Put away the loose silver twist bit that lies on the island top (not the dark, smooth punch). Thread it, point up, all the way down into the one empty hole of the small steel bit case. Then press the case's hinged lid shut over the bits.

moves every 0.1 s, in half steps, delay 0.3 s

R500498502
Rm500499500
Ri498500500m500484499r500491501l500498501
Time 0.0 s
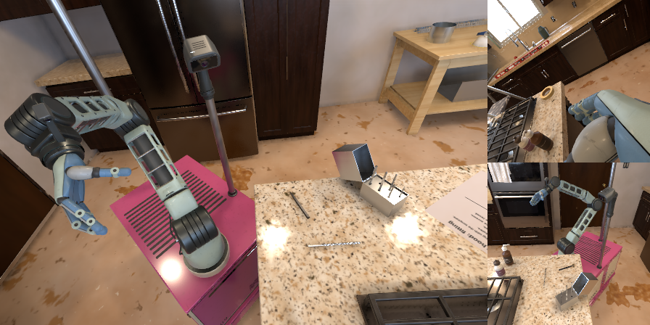C542 R432563316592536485474531408081t513490603i518589604m503590605r489590602l476588586e379593436

Ri496500500m500463488r500464495l502480506
Ri496500500m501453468r502447473l505455497
Ri497500500m502465463r502457456l506449473
Rm501485474l503469461
Rm501496489l502490471
Rm500499495l500500487
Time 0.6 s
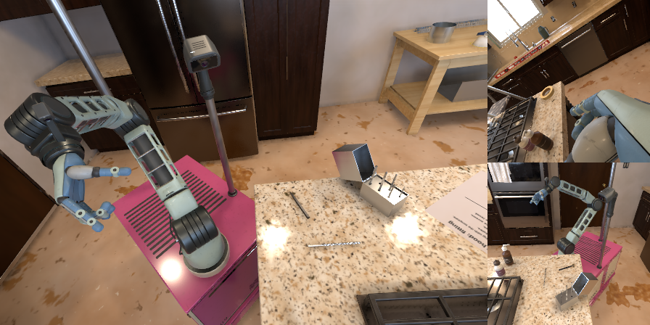C542 R432563316592536485474531408064t513490603i514589604m504544584r490542587l479553589e379593436

Rt500501500m500500496r500501496l501500495
R512506501500498504500t500508501i500492501
R534514504499496512500t500511498i500489497
R558524507499494520500t500514492i500486490
R577532510499492526500t500513487i500488487r500500499
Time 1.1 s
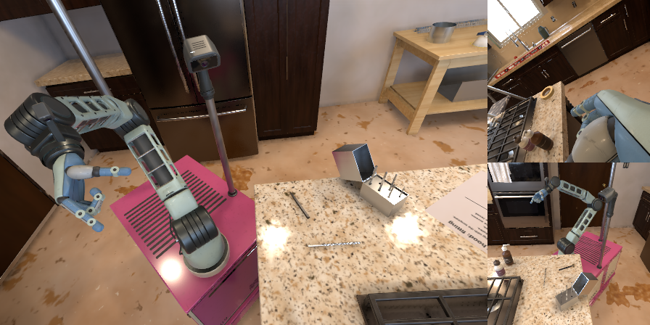C542 R433563316592536486474530408059t513490603i513588604m505537563r491533557l482533551e379593436

R589538512500492530500t500510489i500490490
R595540511498490532500t501510494i501490496
R597542511498490532500t501510497i501490499
R597542511500490532500t501512499i501489500
R599542513500490534500t500505498i501496498m500500499r500500499l500500499
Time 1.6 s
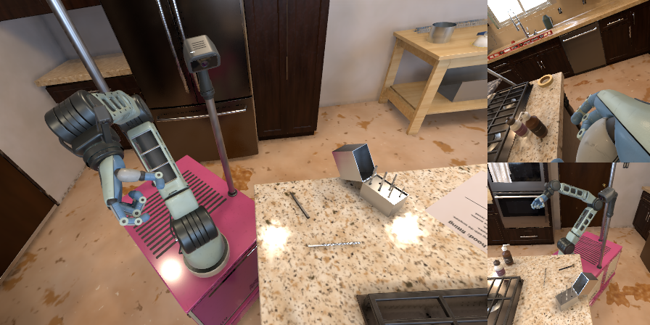C542 R451572318583555491474524407029t513510592i513567592m505537563r491534556l482533550e385589435

R599542513500488534500t499498500i500497500r501500500l500500499
R599542513498488532500t500503500i500498500r501500500l500500501e540464468
R599542511498490532500t500503499i501491498m500500499r500500499l500500499
R597542511500490532500t500501500i500499500m500500501r499500500l500500501
R597542511500490532500t500501500i500498500m500500501l500501500
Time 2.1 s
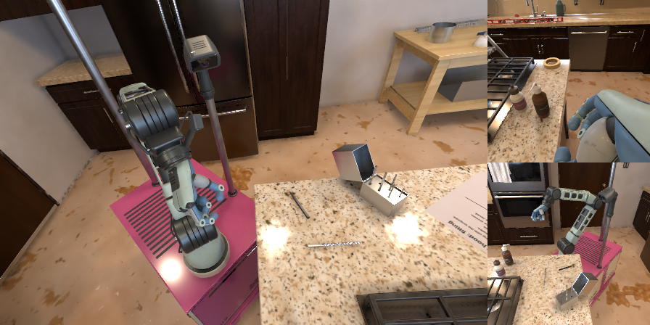C542 R477585321562578498477515404015t514519590i514557591m505537562r492534555l482533549e396581431

R599542511500490532500t501510497i501493497m500500499r500501499l500500499
R599544513498488532500t501502501i500502501m500500501r500500501l501500500
R599544513498488532500m500500501r500500501l500500501
R597542513500490532500t500496502r500500501l500500501
R599544513500490532500
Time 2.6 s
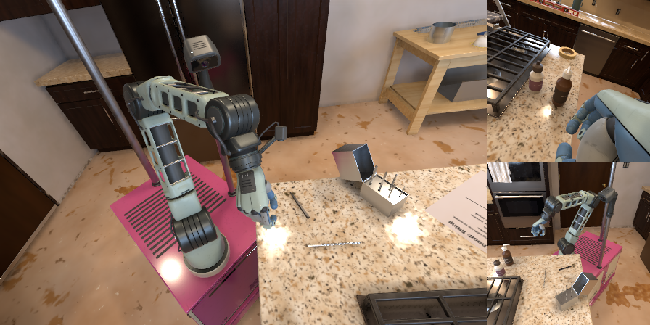C542 R503597324535594501483508402003t514527589i515549589m505536561r492534555l482533549e411570420

R597544511500490532500
R585538510499492528500
R564530507499494522500
R551524509499494516500
R548524508501494516500
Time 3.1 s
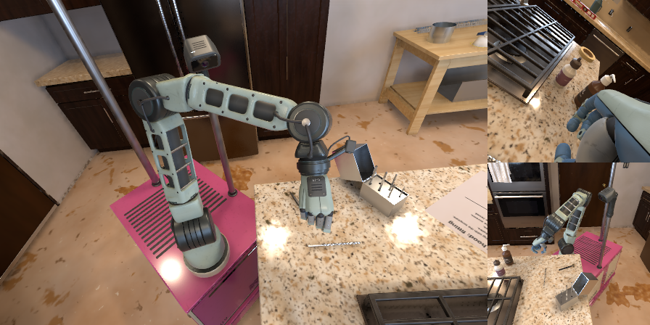C542 R529610327505600502490503401009t514524591i515555592m505536563r492534556l482533550e430560400

R544520506501494514500
R542518504499494514500
R542522508499496514500
R542526508501496514500
R543526510499496514500
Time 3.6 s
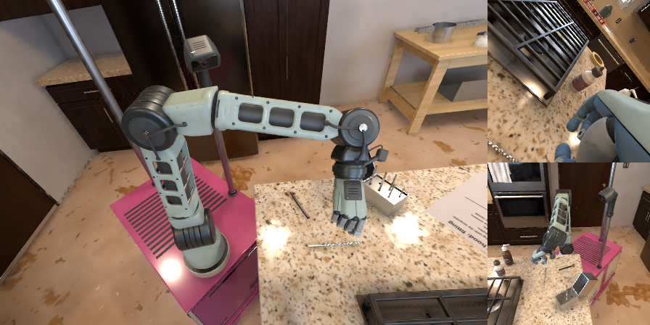C542 R541616328490600502495501400009t514524591i515555592m505536563r492534556l482533550e441556364

R550538507499496516500
R559550509499494516500
R540550508
R516544505500498504500
R500522502
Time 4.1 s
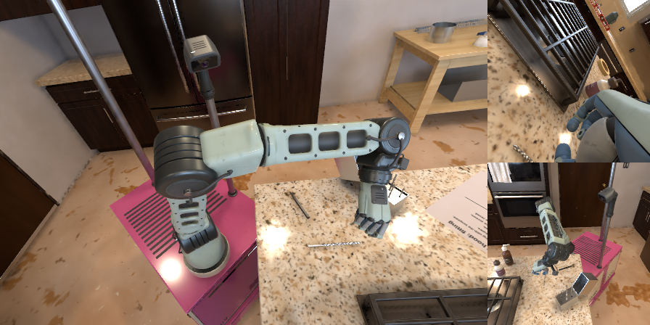C542 R553623329477597501499500400009t514524591i515555592m505536563r492534556l482533550e460564334

hold
R498498502
hold
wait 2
R496496502
R496494502
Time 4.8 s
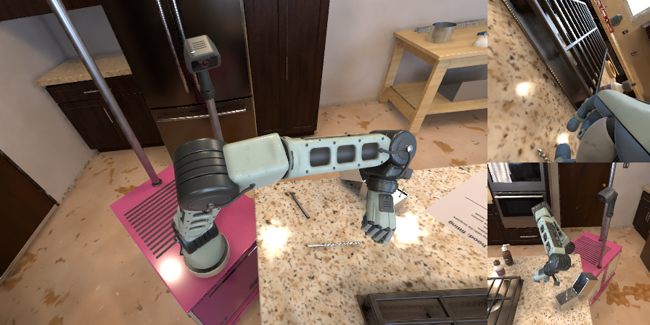C542 R558632330472596500501500400009t514524591i515555592m505536563r492534556l482533550e470569329

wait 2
R498498502
hold
R494504502
R484518501
R476532499
R472542499
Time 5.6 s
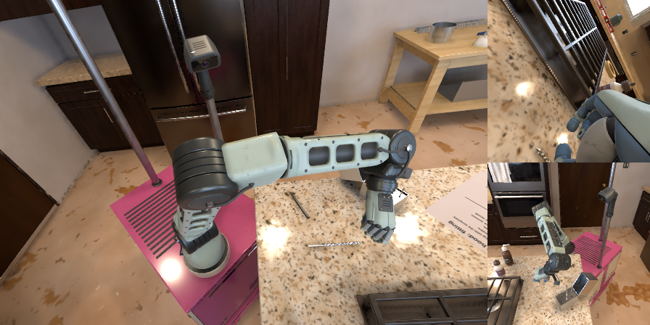C542 R558632330472596500501500400009t514524591i515555592m505536563r492534556l482533550e469569329

R474544501
R482540501
R490534501e503504490
R494524500e505506488
R496514502
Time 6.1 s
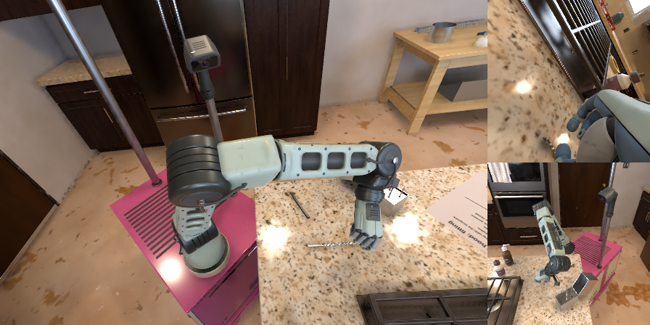C542 R553641330472596500501500400009t514524591i515555592m505536563r492534556l482533550e466567330

R498504502
hold
hold
Rt500505500i500495500
R500500502
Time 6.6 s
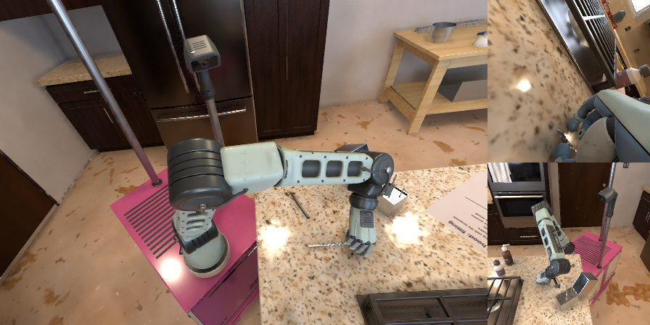C542 R551647330472596500501500400009t514524591i515555592m505536563r492534556l482533550e467568329

Ri500495500
R498500502i500495500
hold
Rt500499500i500495501
Rt500496500i500496501
Ri500495500
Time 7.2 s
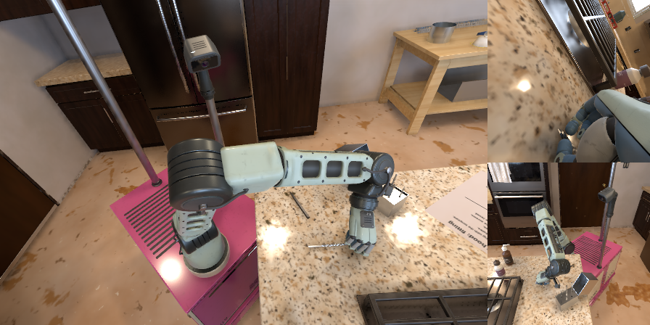C542 R551647330472596500501500400002t514529591i515550591m505536563r492534556l482533550e467568328

Rt500501499i500499499
Rt500505498i500498498m500500498r500500498l500500499
Rt500506498m500500497l501500498
Ri500498499r500500497
Rt500502500i500499500m500500497l501500498
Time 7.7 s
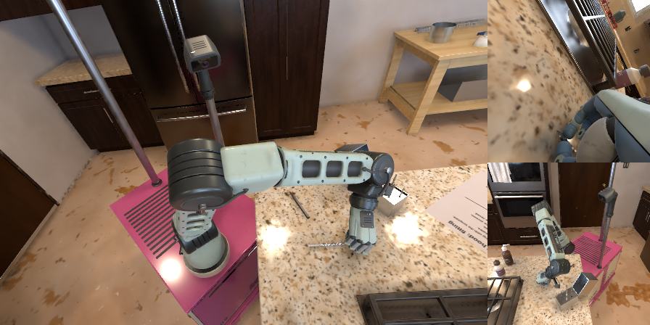C542 R551647330472596500501500400002t514526590i516544591m505536563r492534556l482533550e467568328

Rr500500498l500500498
Ri500498500m500500498r500500498l500500498
R498496500500500498500t500503499m500500498
R498492500500500494500t501503499r500501499l500501499
R498486502500500492500t501504499i501497499r500501499l500501499
R498482502499500490500
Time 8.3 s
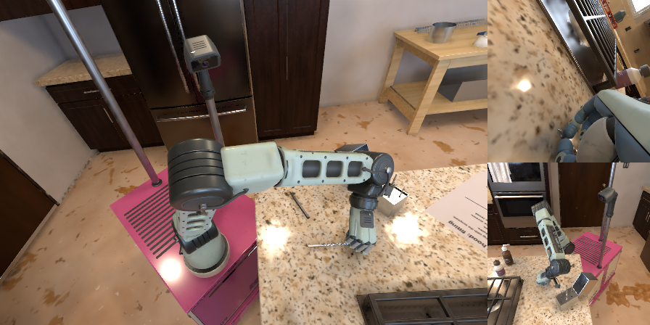C542 R551647330472596500501500400000t514529590i516545591m505536558r492534552l482533547e467568328

R496476500499502486500i501496498m500501499r500501499l500500499
R494468500501502480500t500504498
R494460502501500474500
R496458502500498470500r500500499e437472553
R494460502500498468500
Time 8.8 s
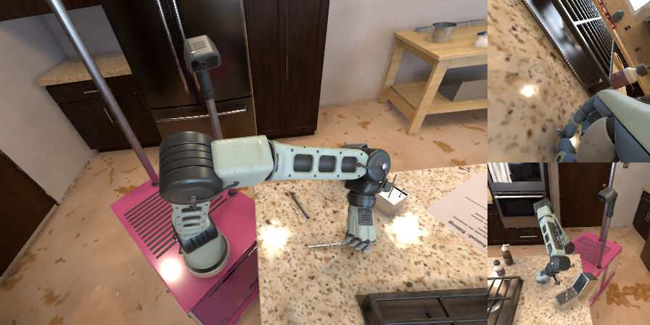C542 R551645330479598500501500400000t515530591i516544592m505537556r492535550l482534546e462565332

R492462504500496466500
R495468512500490470500
R497480518501482478500e459490682
R495484520501478482500e469504672
R493480524503474482500
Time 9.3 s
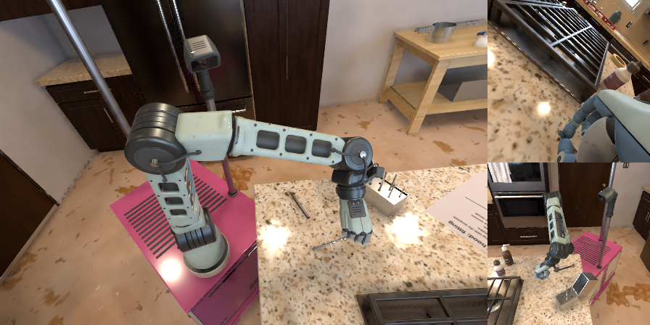C542 R551634330508600501502500400000t514530590i516544592m505537556r492535549l482534545e444557351

R489480525503470482500
R487482525503466482500
R485484525505466484500
R485486523505466486500
R485488521505466488500
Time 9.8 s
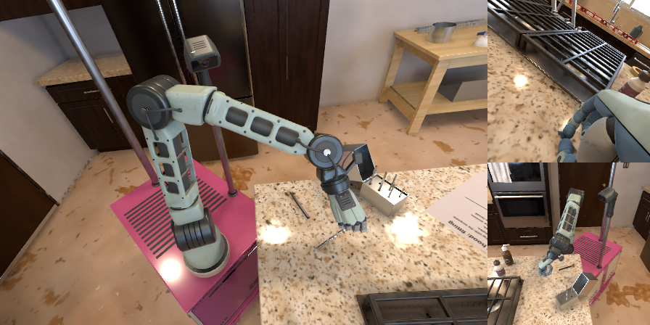C542 R550630336525597506524500403000t514530590i516544592m505537556r492535549l482534545e434557388

R483490519507466488500
R481490517509466488500
R479488517509466488500
R479490513509466490500
R479490511511464489500
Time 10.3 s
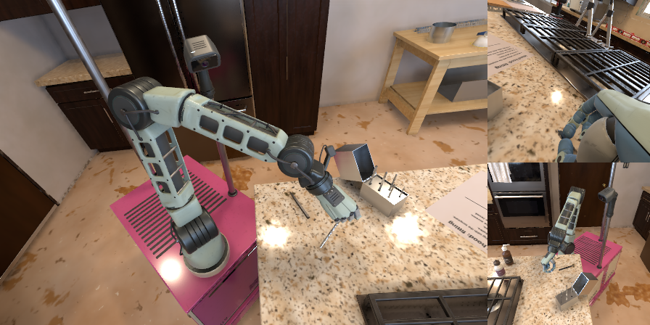C542 R547626343533592521553500415000t514530590i516544592m505537556r492535549l482534545e421558388

R478490507513466487500
R478486503515468487500
R478486497517472487500
R479486489523478485500t502504498i500496497m500500499
R481486481527486483500
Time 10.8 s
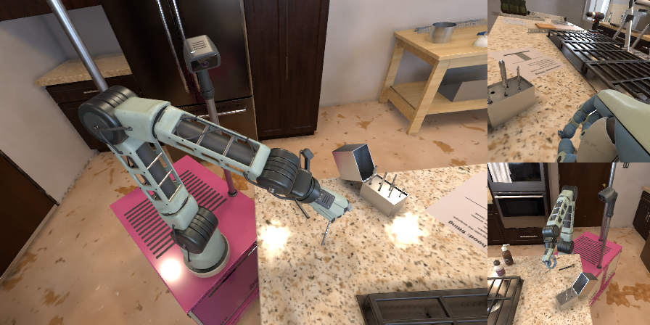C542 R541623346534585541577500436000t514530590i516544592m505537556r492535549l482534545e409558375

R481484473531494480500
R480484469531498482500
R480484469531500482500
R481484471531500482500e495502476
R483480473527500483500
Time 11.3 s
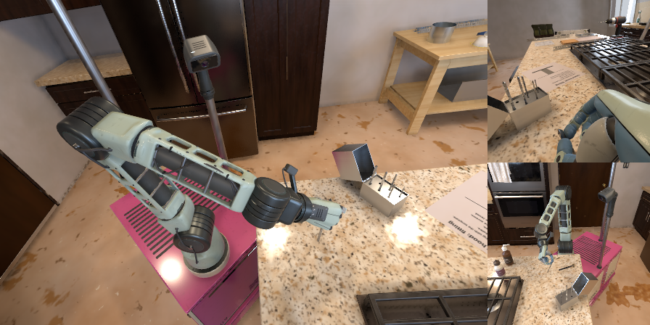C542 R537620344536570561587500450000t515530591i516544591m505537555r492535549l482534545e404558364

R487474477521500487500
R491468486514500493500
R496468496508500498500
R498480500
hold
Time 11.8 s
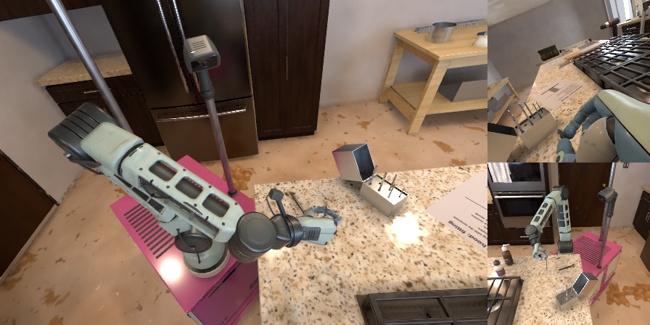C542 R532614336545545577587499450000t515529591i516544591m505537555r492535549l482534545e403559359

hold
hold
hold
R500500502
R502500504
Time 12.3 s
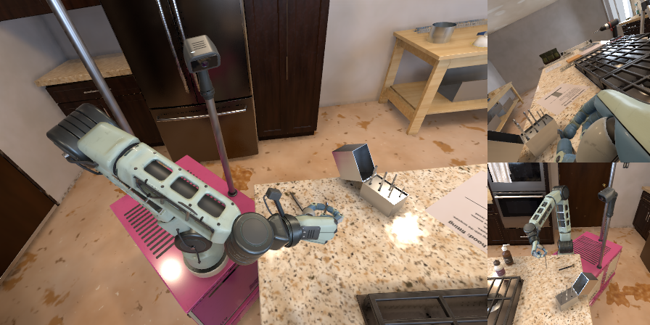C542 R531609335546540580587500450000t515529591i516544591m505537555r492535549l482534545e402559359

hold
hold
hold
Rt500505498i501496498l501499500
hold
hold
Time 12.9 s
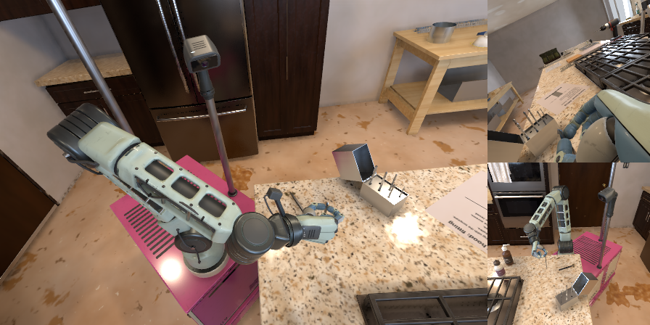C542 R532610335545540580587500450000t515529591i516544591m505537555r492535549l482534545e402559359

hold
hold
hold
hold
hold
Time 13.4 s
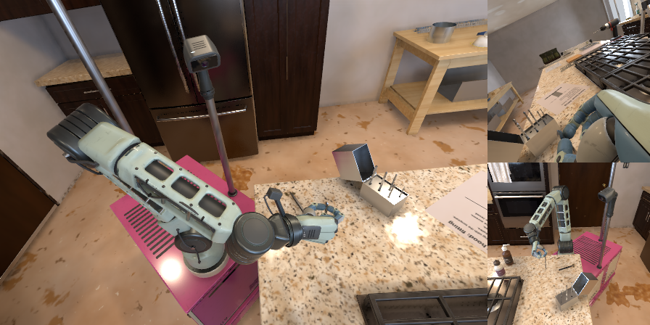C542 R532610335546540580587500450000t515530591i516544591m505537555r492535549l483533545e402559359

hold
R515490513
R531478526500498500500
R550466540502494500500
R562458547502492500500
R569454553502492502500
R571450553502494502500
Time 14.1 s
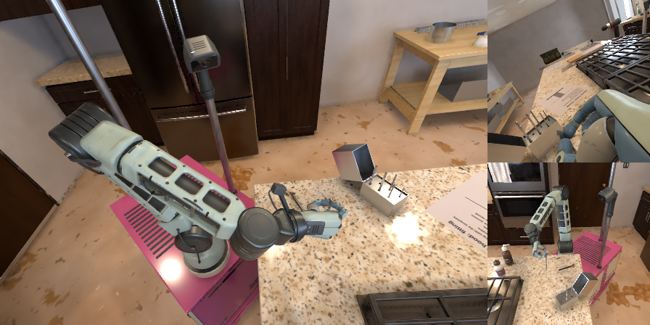C542 R535608338545540580587500451000t515530591i516544591m505537555r492535549l483533545e404559359

R573446554504492500500
R575446554504492500500
R573448552504492502500
R571450551502492502500
R575454552502492500500
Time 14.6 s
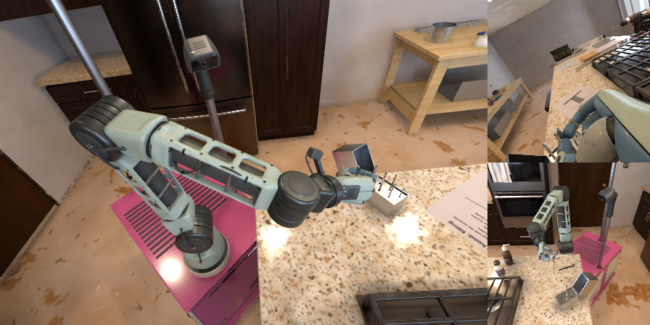C542 R553595351538538584590502457000t515530591i516544592m505537555r492535549l483533545e417556360

R577464552504492500500
R573494548504492500500
R558530541504492500500
R537554526504494500500
R517562511502496500500
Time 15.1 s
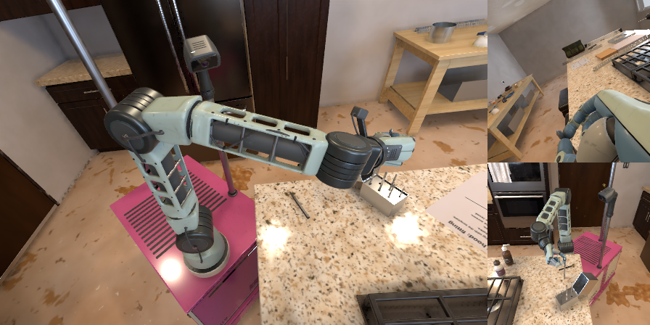C542 R574583365531536588594505465000t514530591i516544592m505537555r492535549l483533545e436556363

R504556504
R500546502500498500500
R498532502
R498522502
R498512502
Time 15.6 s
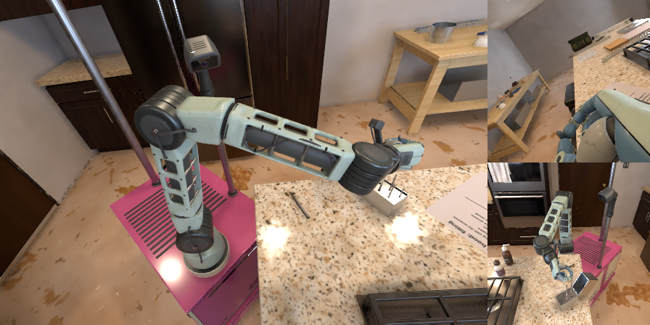C542 R583596370526535590595506470000t514530591i516544592m505537555r492535549l483533545e448557365

hold
hold
hold
hold
hold
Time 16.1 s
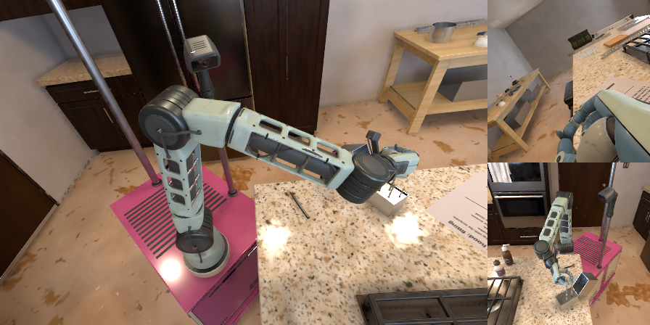C542 R583601371526535590595506470000t514530591i516544592m505537555r492535549l483533545e450557365

R498496500
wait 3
R498500502
R498502502
R498504500502500502500
R498504500
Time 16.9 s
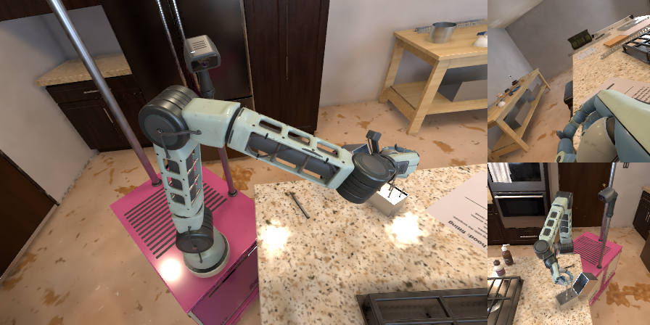C542 R583601370526535590595506470000t514530591i516544592m505537555r492535549l483533545e450557365

R496504498502500502500
R496502500
R498502500502500500500
R498504502502500500500
hold
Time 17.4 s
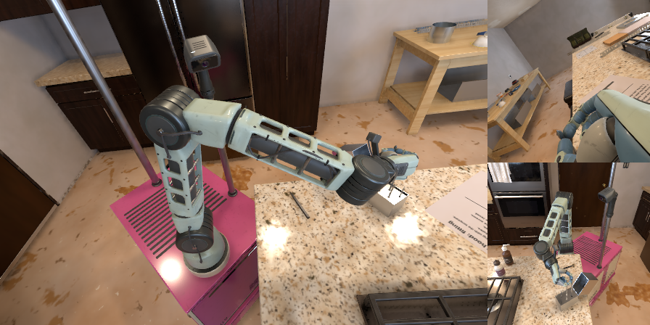C542 R583602370526534591595507470000t514530591i516544592m505537555r492535549l483533545e450557365

hold
hold
hold
hold
hold
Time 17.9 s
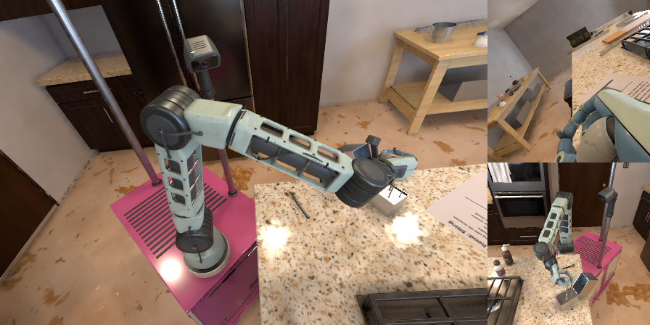C542 R582604370525533591595508471000t514530591i516544592m505537555r492535549l483533545e451557365

R500498502
R500500502
hold
R500500502
R500500502
R500500502
R500502502
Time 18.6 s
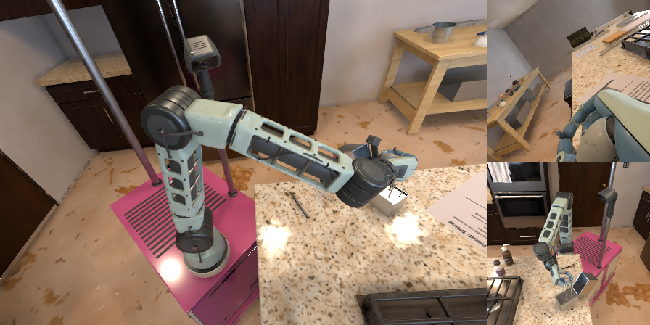C542 R583604370525533591595508471000t514530591i516544592m505537555r492535549l483533545e451557365

R500502504
R500502504
hold
hold
hold
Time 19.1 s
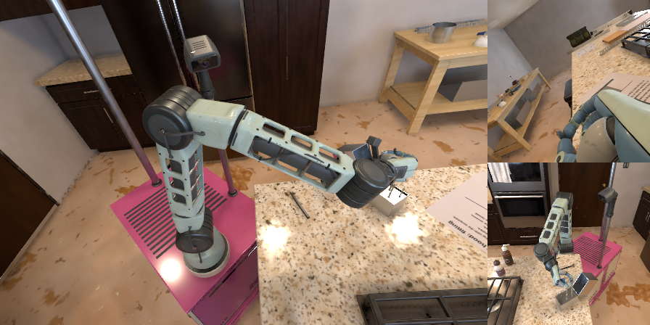C542 R583605371525533591595508471000t514530591i516544592m505537555r492535549l483533545e452557365

R496504500500496500500
R496508498500492500500
R498512498500484500500e530506506
R500516500500478500500
R502520504500472500500
R502522500500470500500
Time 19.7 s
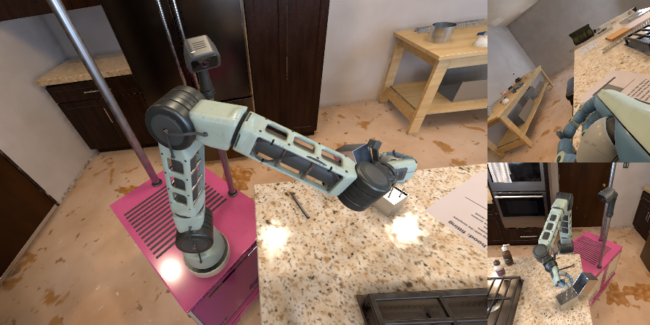C542 R583606370523533592596508473000t514530591i516544592m505537555r492535549l483533545e453558365

R500522502496470500500
R500520502490472501500
R500514500480482501500
R498510500474492499500
R498506502474498497500
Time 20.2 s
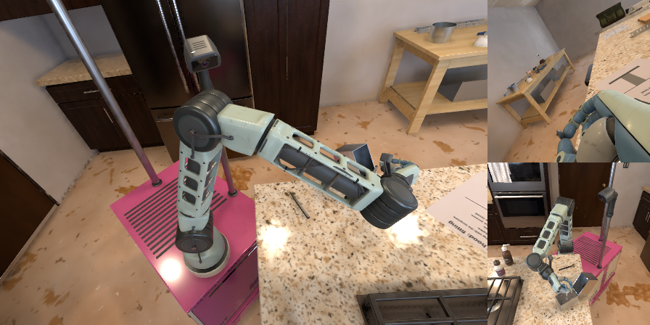C542 R583612371499534594600508498000t514530591i516544592m505537555r492535549l483533545e467561365

R498506502480498499500
R498502502486498499500
R498500500490500499500
R498498502494500500500
hold
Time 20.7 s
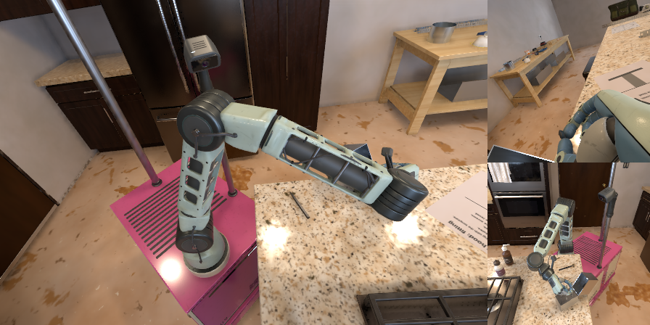C542 R583616370491553585599509505000t514530591i516544592m505537555r492535549l483533545e469562366

hold
hold
Rt500502499i500498499
Rt501500500i500499500
Rt500498500i500502500
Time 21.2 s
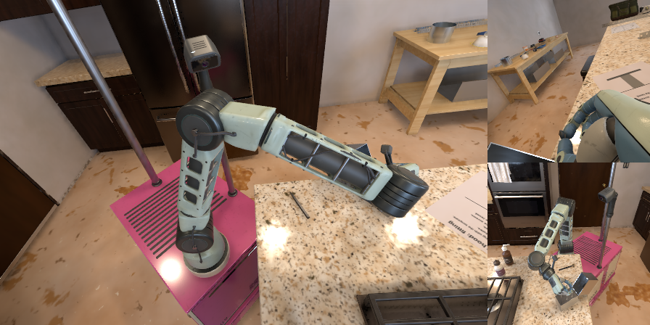C542 R583616370491556583599509505000t514530591i516544592m505537555r492535549l483533545e468562367

Rt500496500i500506500m500500501r500500501l500500501
Rt500494500i499510500m500499504r500499502l500500502
Rt500496500m500500505r500498503l500500503
Rt500498500i499504500m500500505r500498503l500500503
Rm500500504
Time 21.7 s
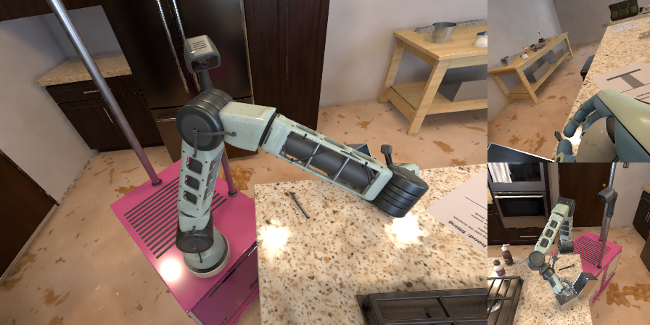C542 R583616370491556583599509505002t514527591i516548591m505537555r492535550l482533545e468562367

Rr500500502
Rl500500502
hold
Rr500500501
hold
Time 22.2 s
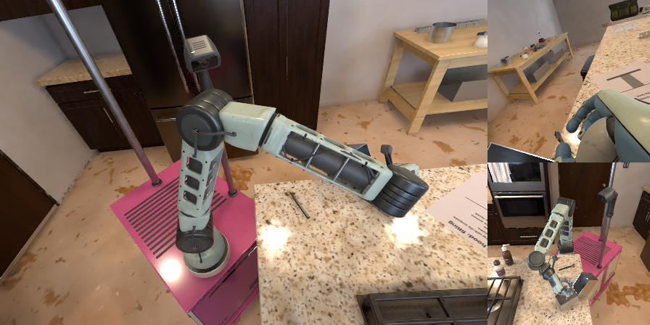C542 R583616370491556583599509505008t514525590i515554591m505537562r492533554l482533549e468562367

R498488502498502500500r500501501
R498470502496504500500
R494454508488510503500
R489452517478516507500
R483458529474522509500
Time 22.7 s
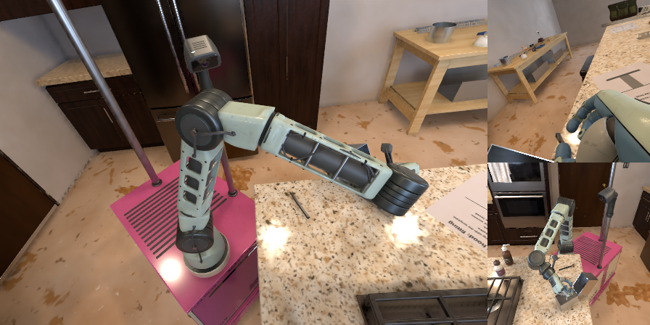C542 R583616370491556582599509504008t514524590i515554591m505537562r492533555l482533550e468562367

R478470539472524507500
R474480549468524506500
R473486553468524506500
R471488556470524505500
R471490558470524503500
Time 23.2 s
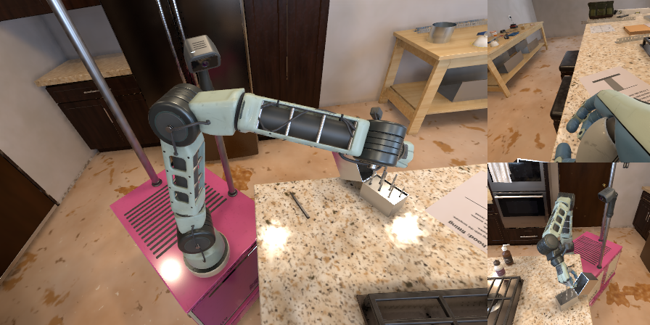C542 R580606376499570571598514487008t514524590i515554591m505537562r492534555l482533550e454558368

R471496558468524500500
R469500562470526498500
R467506564472528495500
R467516562472528493500
R467528562474528491500
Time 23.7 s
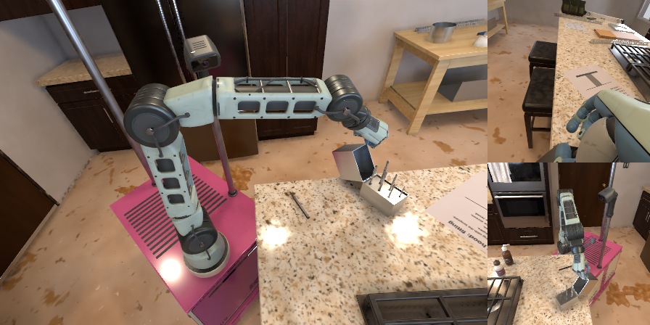C542 R572605391512589545591509459008t514524590i515554591m505537562r492534555l482533550e440556367

R469538560477530487500
R471548556481530483500
R472554547485530481500
R474558541489532479500
R476564539491532478500
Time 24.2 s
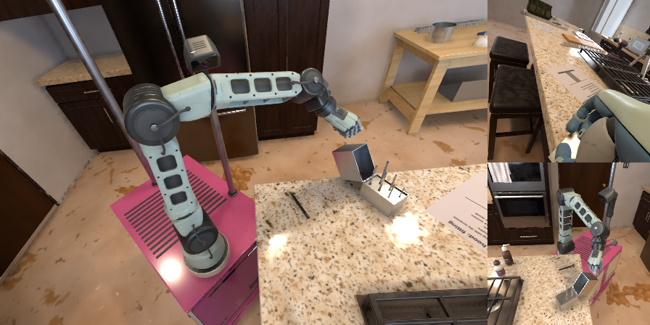C542 R564612407528594518577490437008t514524590i515554591m505537562r492534555l482533550e436556369

R482564531495532478500
R485568523499532476500
R492562508501530478500
R502552494503526482500
R507540482503520486500e526510533
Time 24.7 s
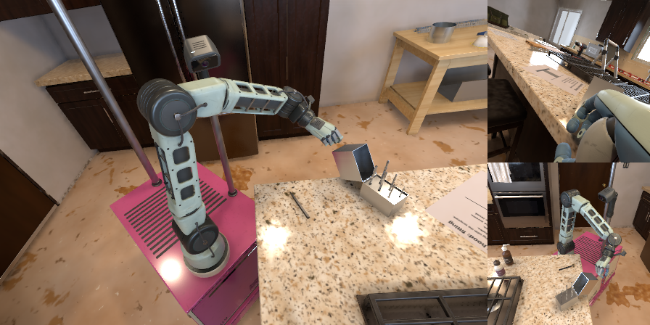C542 R559629416549587500551471419008t514524591i515554591m505537562r492534555l482533550e443557377

R509528478502514492500
R511516477502508496500
R513502475
R509488482500500500500
R503474488
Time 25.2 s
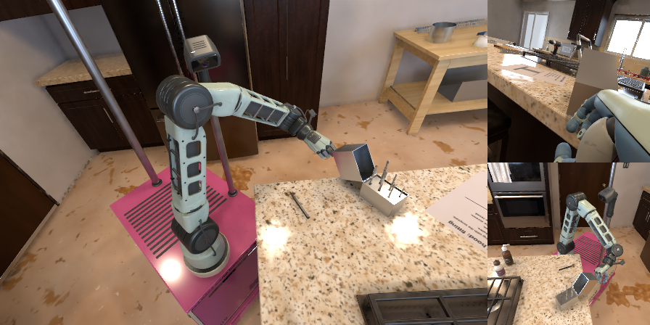C542 R561640413559581491531467411008t514524590i515554591m505537562r492534555l482533550e452559386

R500460492502500502500
R499446490504500504500
R505436484504498506500
R511428473504498506500i499501500
R516426461504498506500
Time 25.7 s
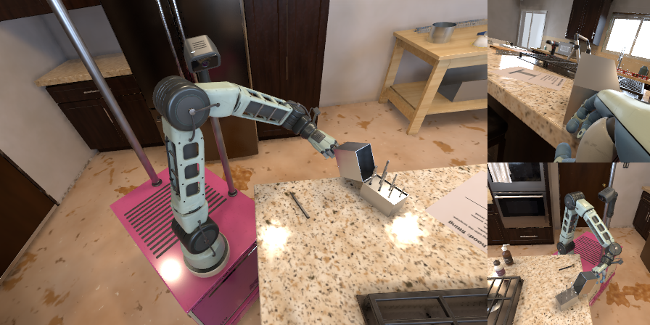C542 R563634409558581492531469410008t514524590i515553591m505537562r492534555l482533550e450558383

R520430453504500506500
R523436445506500506500
R525444439506498506500
R529452432506498506500
R530462428504500506500
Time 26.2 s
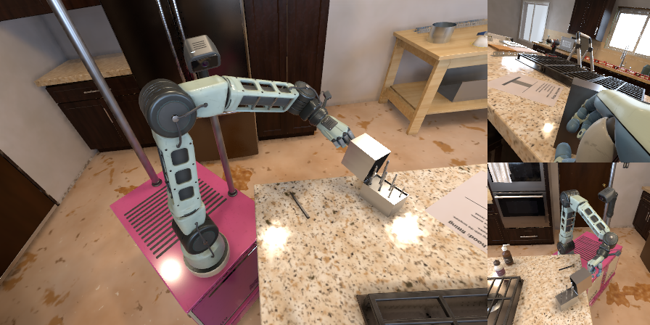C542 R567616399554584496533474409008t514524591i515554591m505537562r492534555l482533550e444557376

R534476424504500506500
R536490424506498506500
R536498426506500506500
R529504436504500504500
R525506445502498504500
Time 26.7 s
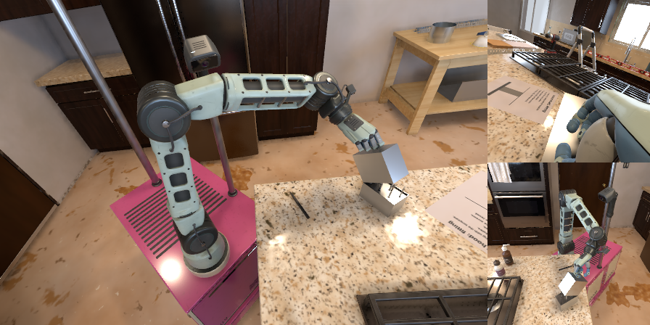C542 R575607380548588501536481408008t514524590i515554591m505537562r492534555l482533550e443556372

R522506453
R518504461502500502500
R514504465
R513504471
R511506475500500500500t500501500
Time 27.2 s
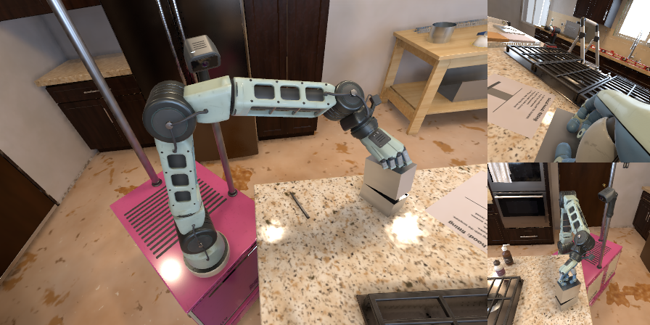C542 R583608364545589504537486408008t514524590i515554591m505537562r492534555l482533550e447557371

R509506482500500502500
R505508490
R502508494
Rt499499501
hold
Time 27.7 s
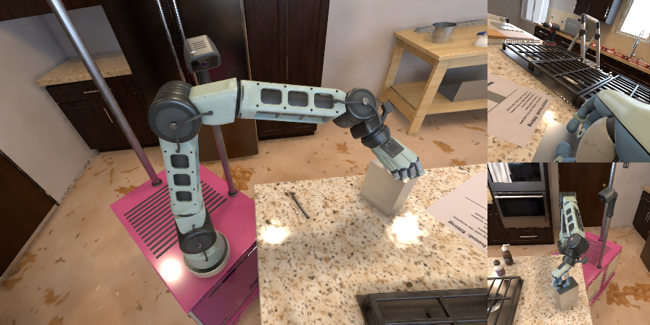C542 R586610358544590505537487408007t515525590i515554591m505537562r492534555l482533550e451557371

hold
R494486500t497489502i499509500
R488464501t496478502i498516501
R474442503t497484502
R458430504t499492500
R438432505i500503500
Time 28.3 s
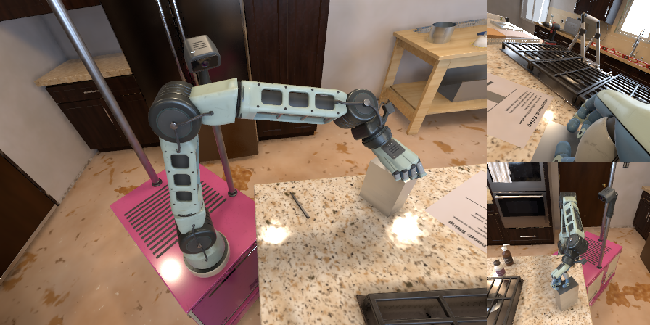C542 R586609357543590505537488408011t515523590i514556592m505537562r492534555l482533550e451557371

R428446506
R432458505t501500500
R448472505
R470482503
R488492503
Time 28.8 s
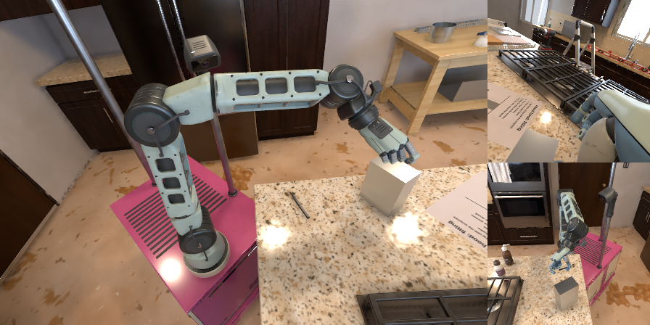C542 R573594358544590505537487408033t512508592i513570592m505537562r492534555l482533550e437556367

hold
hold
hold
hold
hold
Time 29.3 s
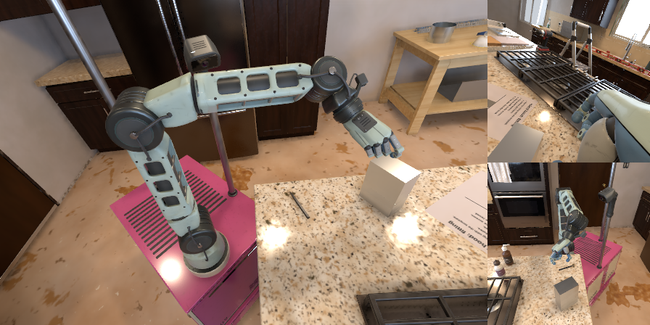C542 R566590358544590505537487408033t513508592i513570592m505537562r492534555l482533550e431555364

hold
hold
hold
hold
hold
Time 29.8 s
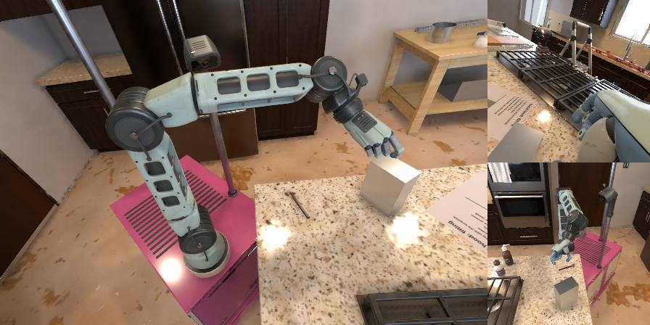C542 R566590358544590505537487408033t513508592i513570592m505537562r492534555l482533550e431555364

done
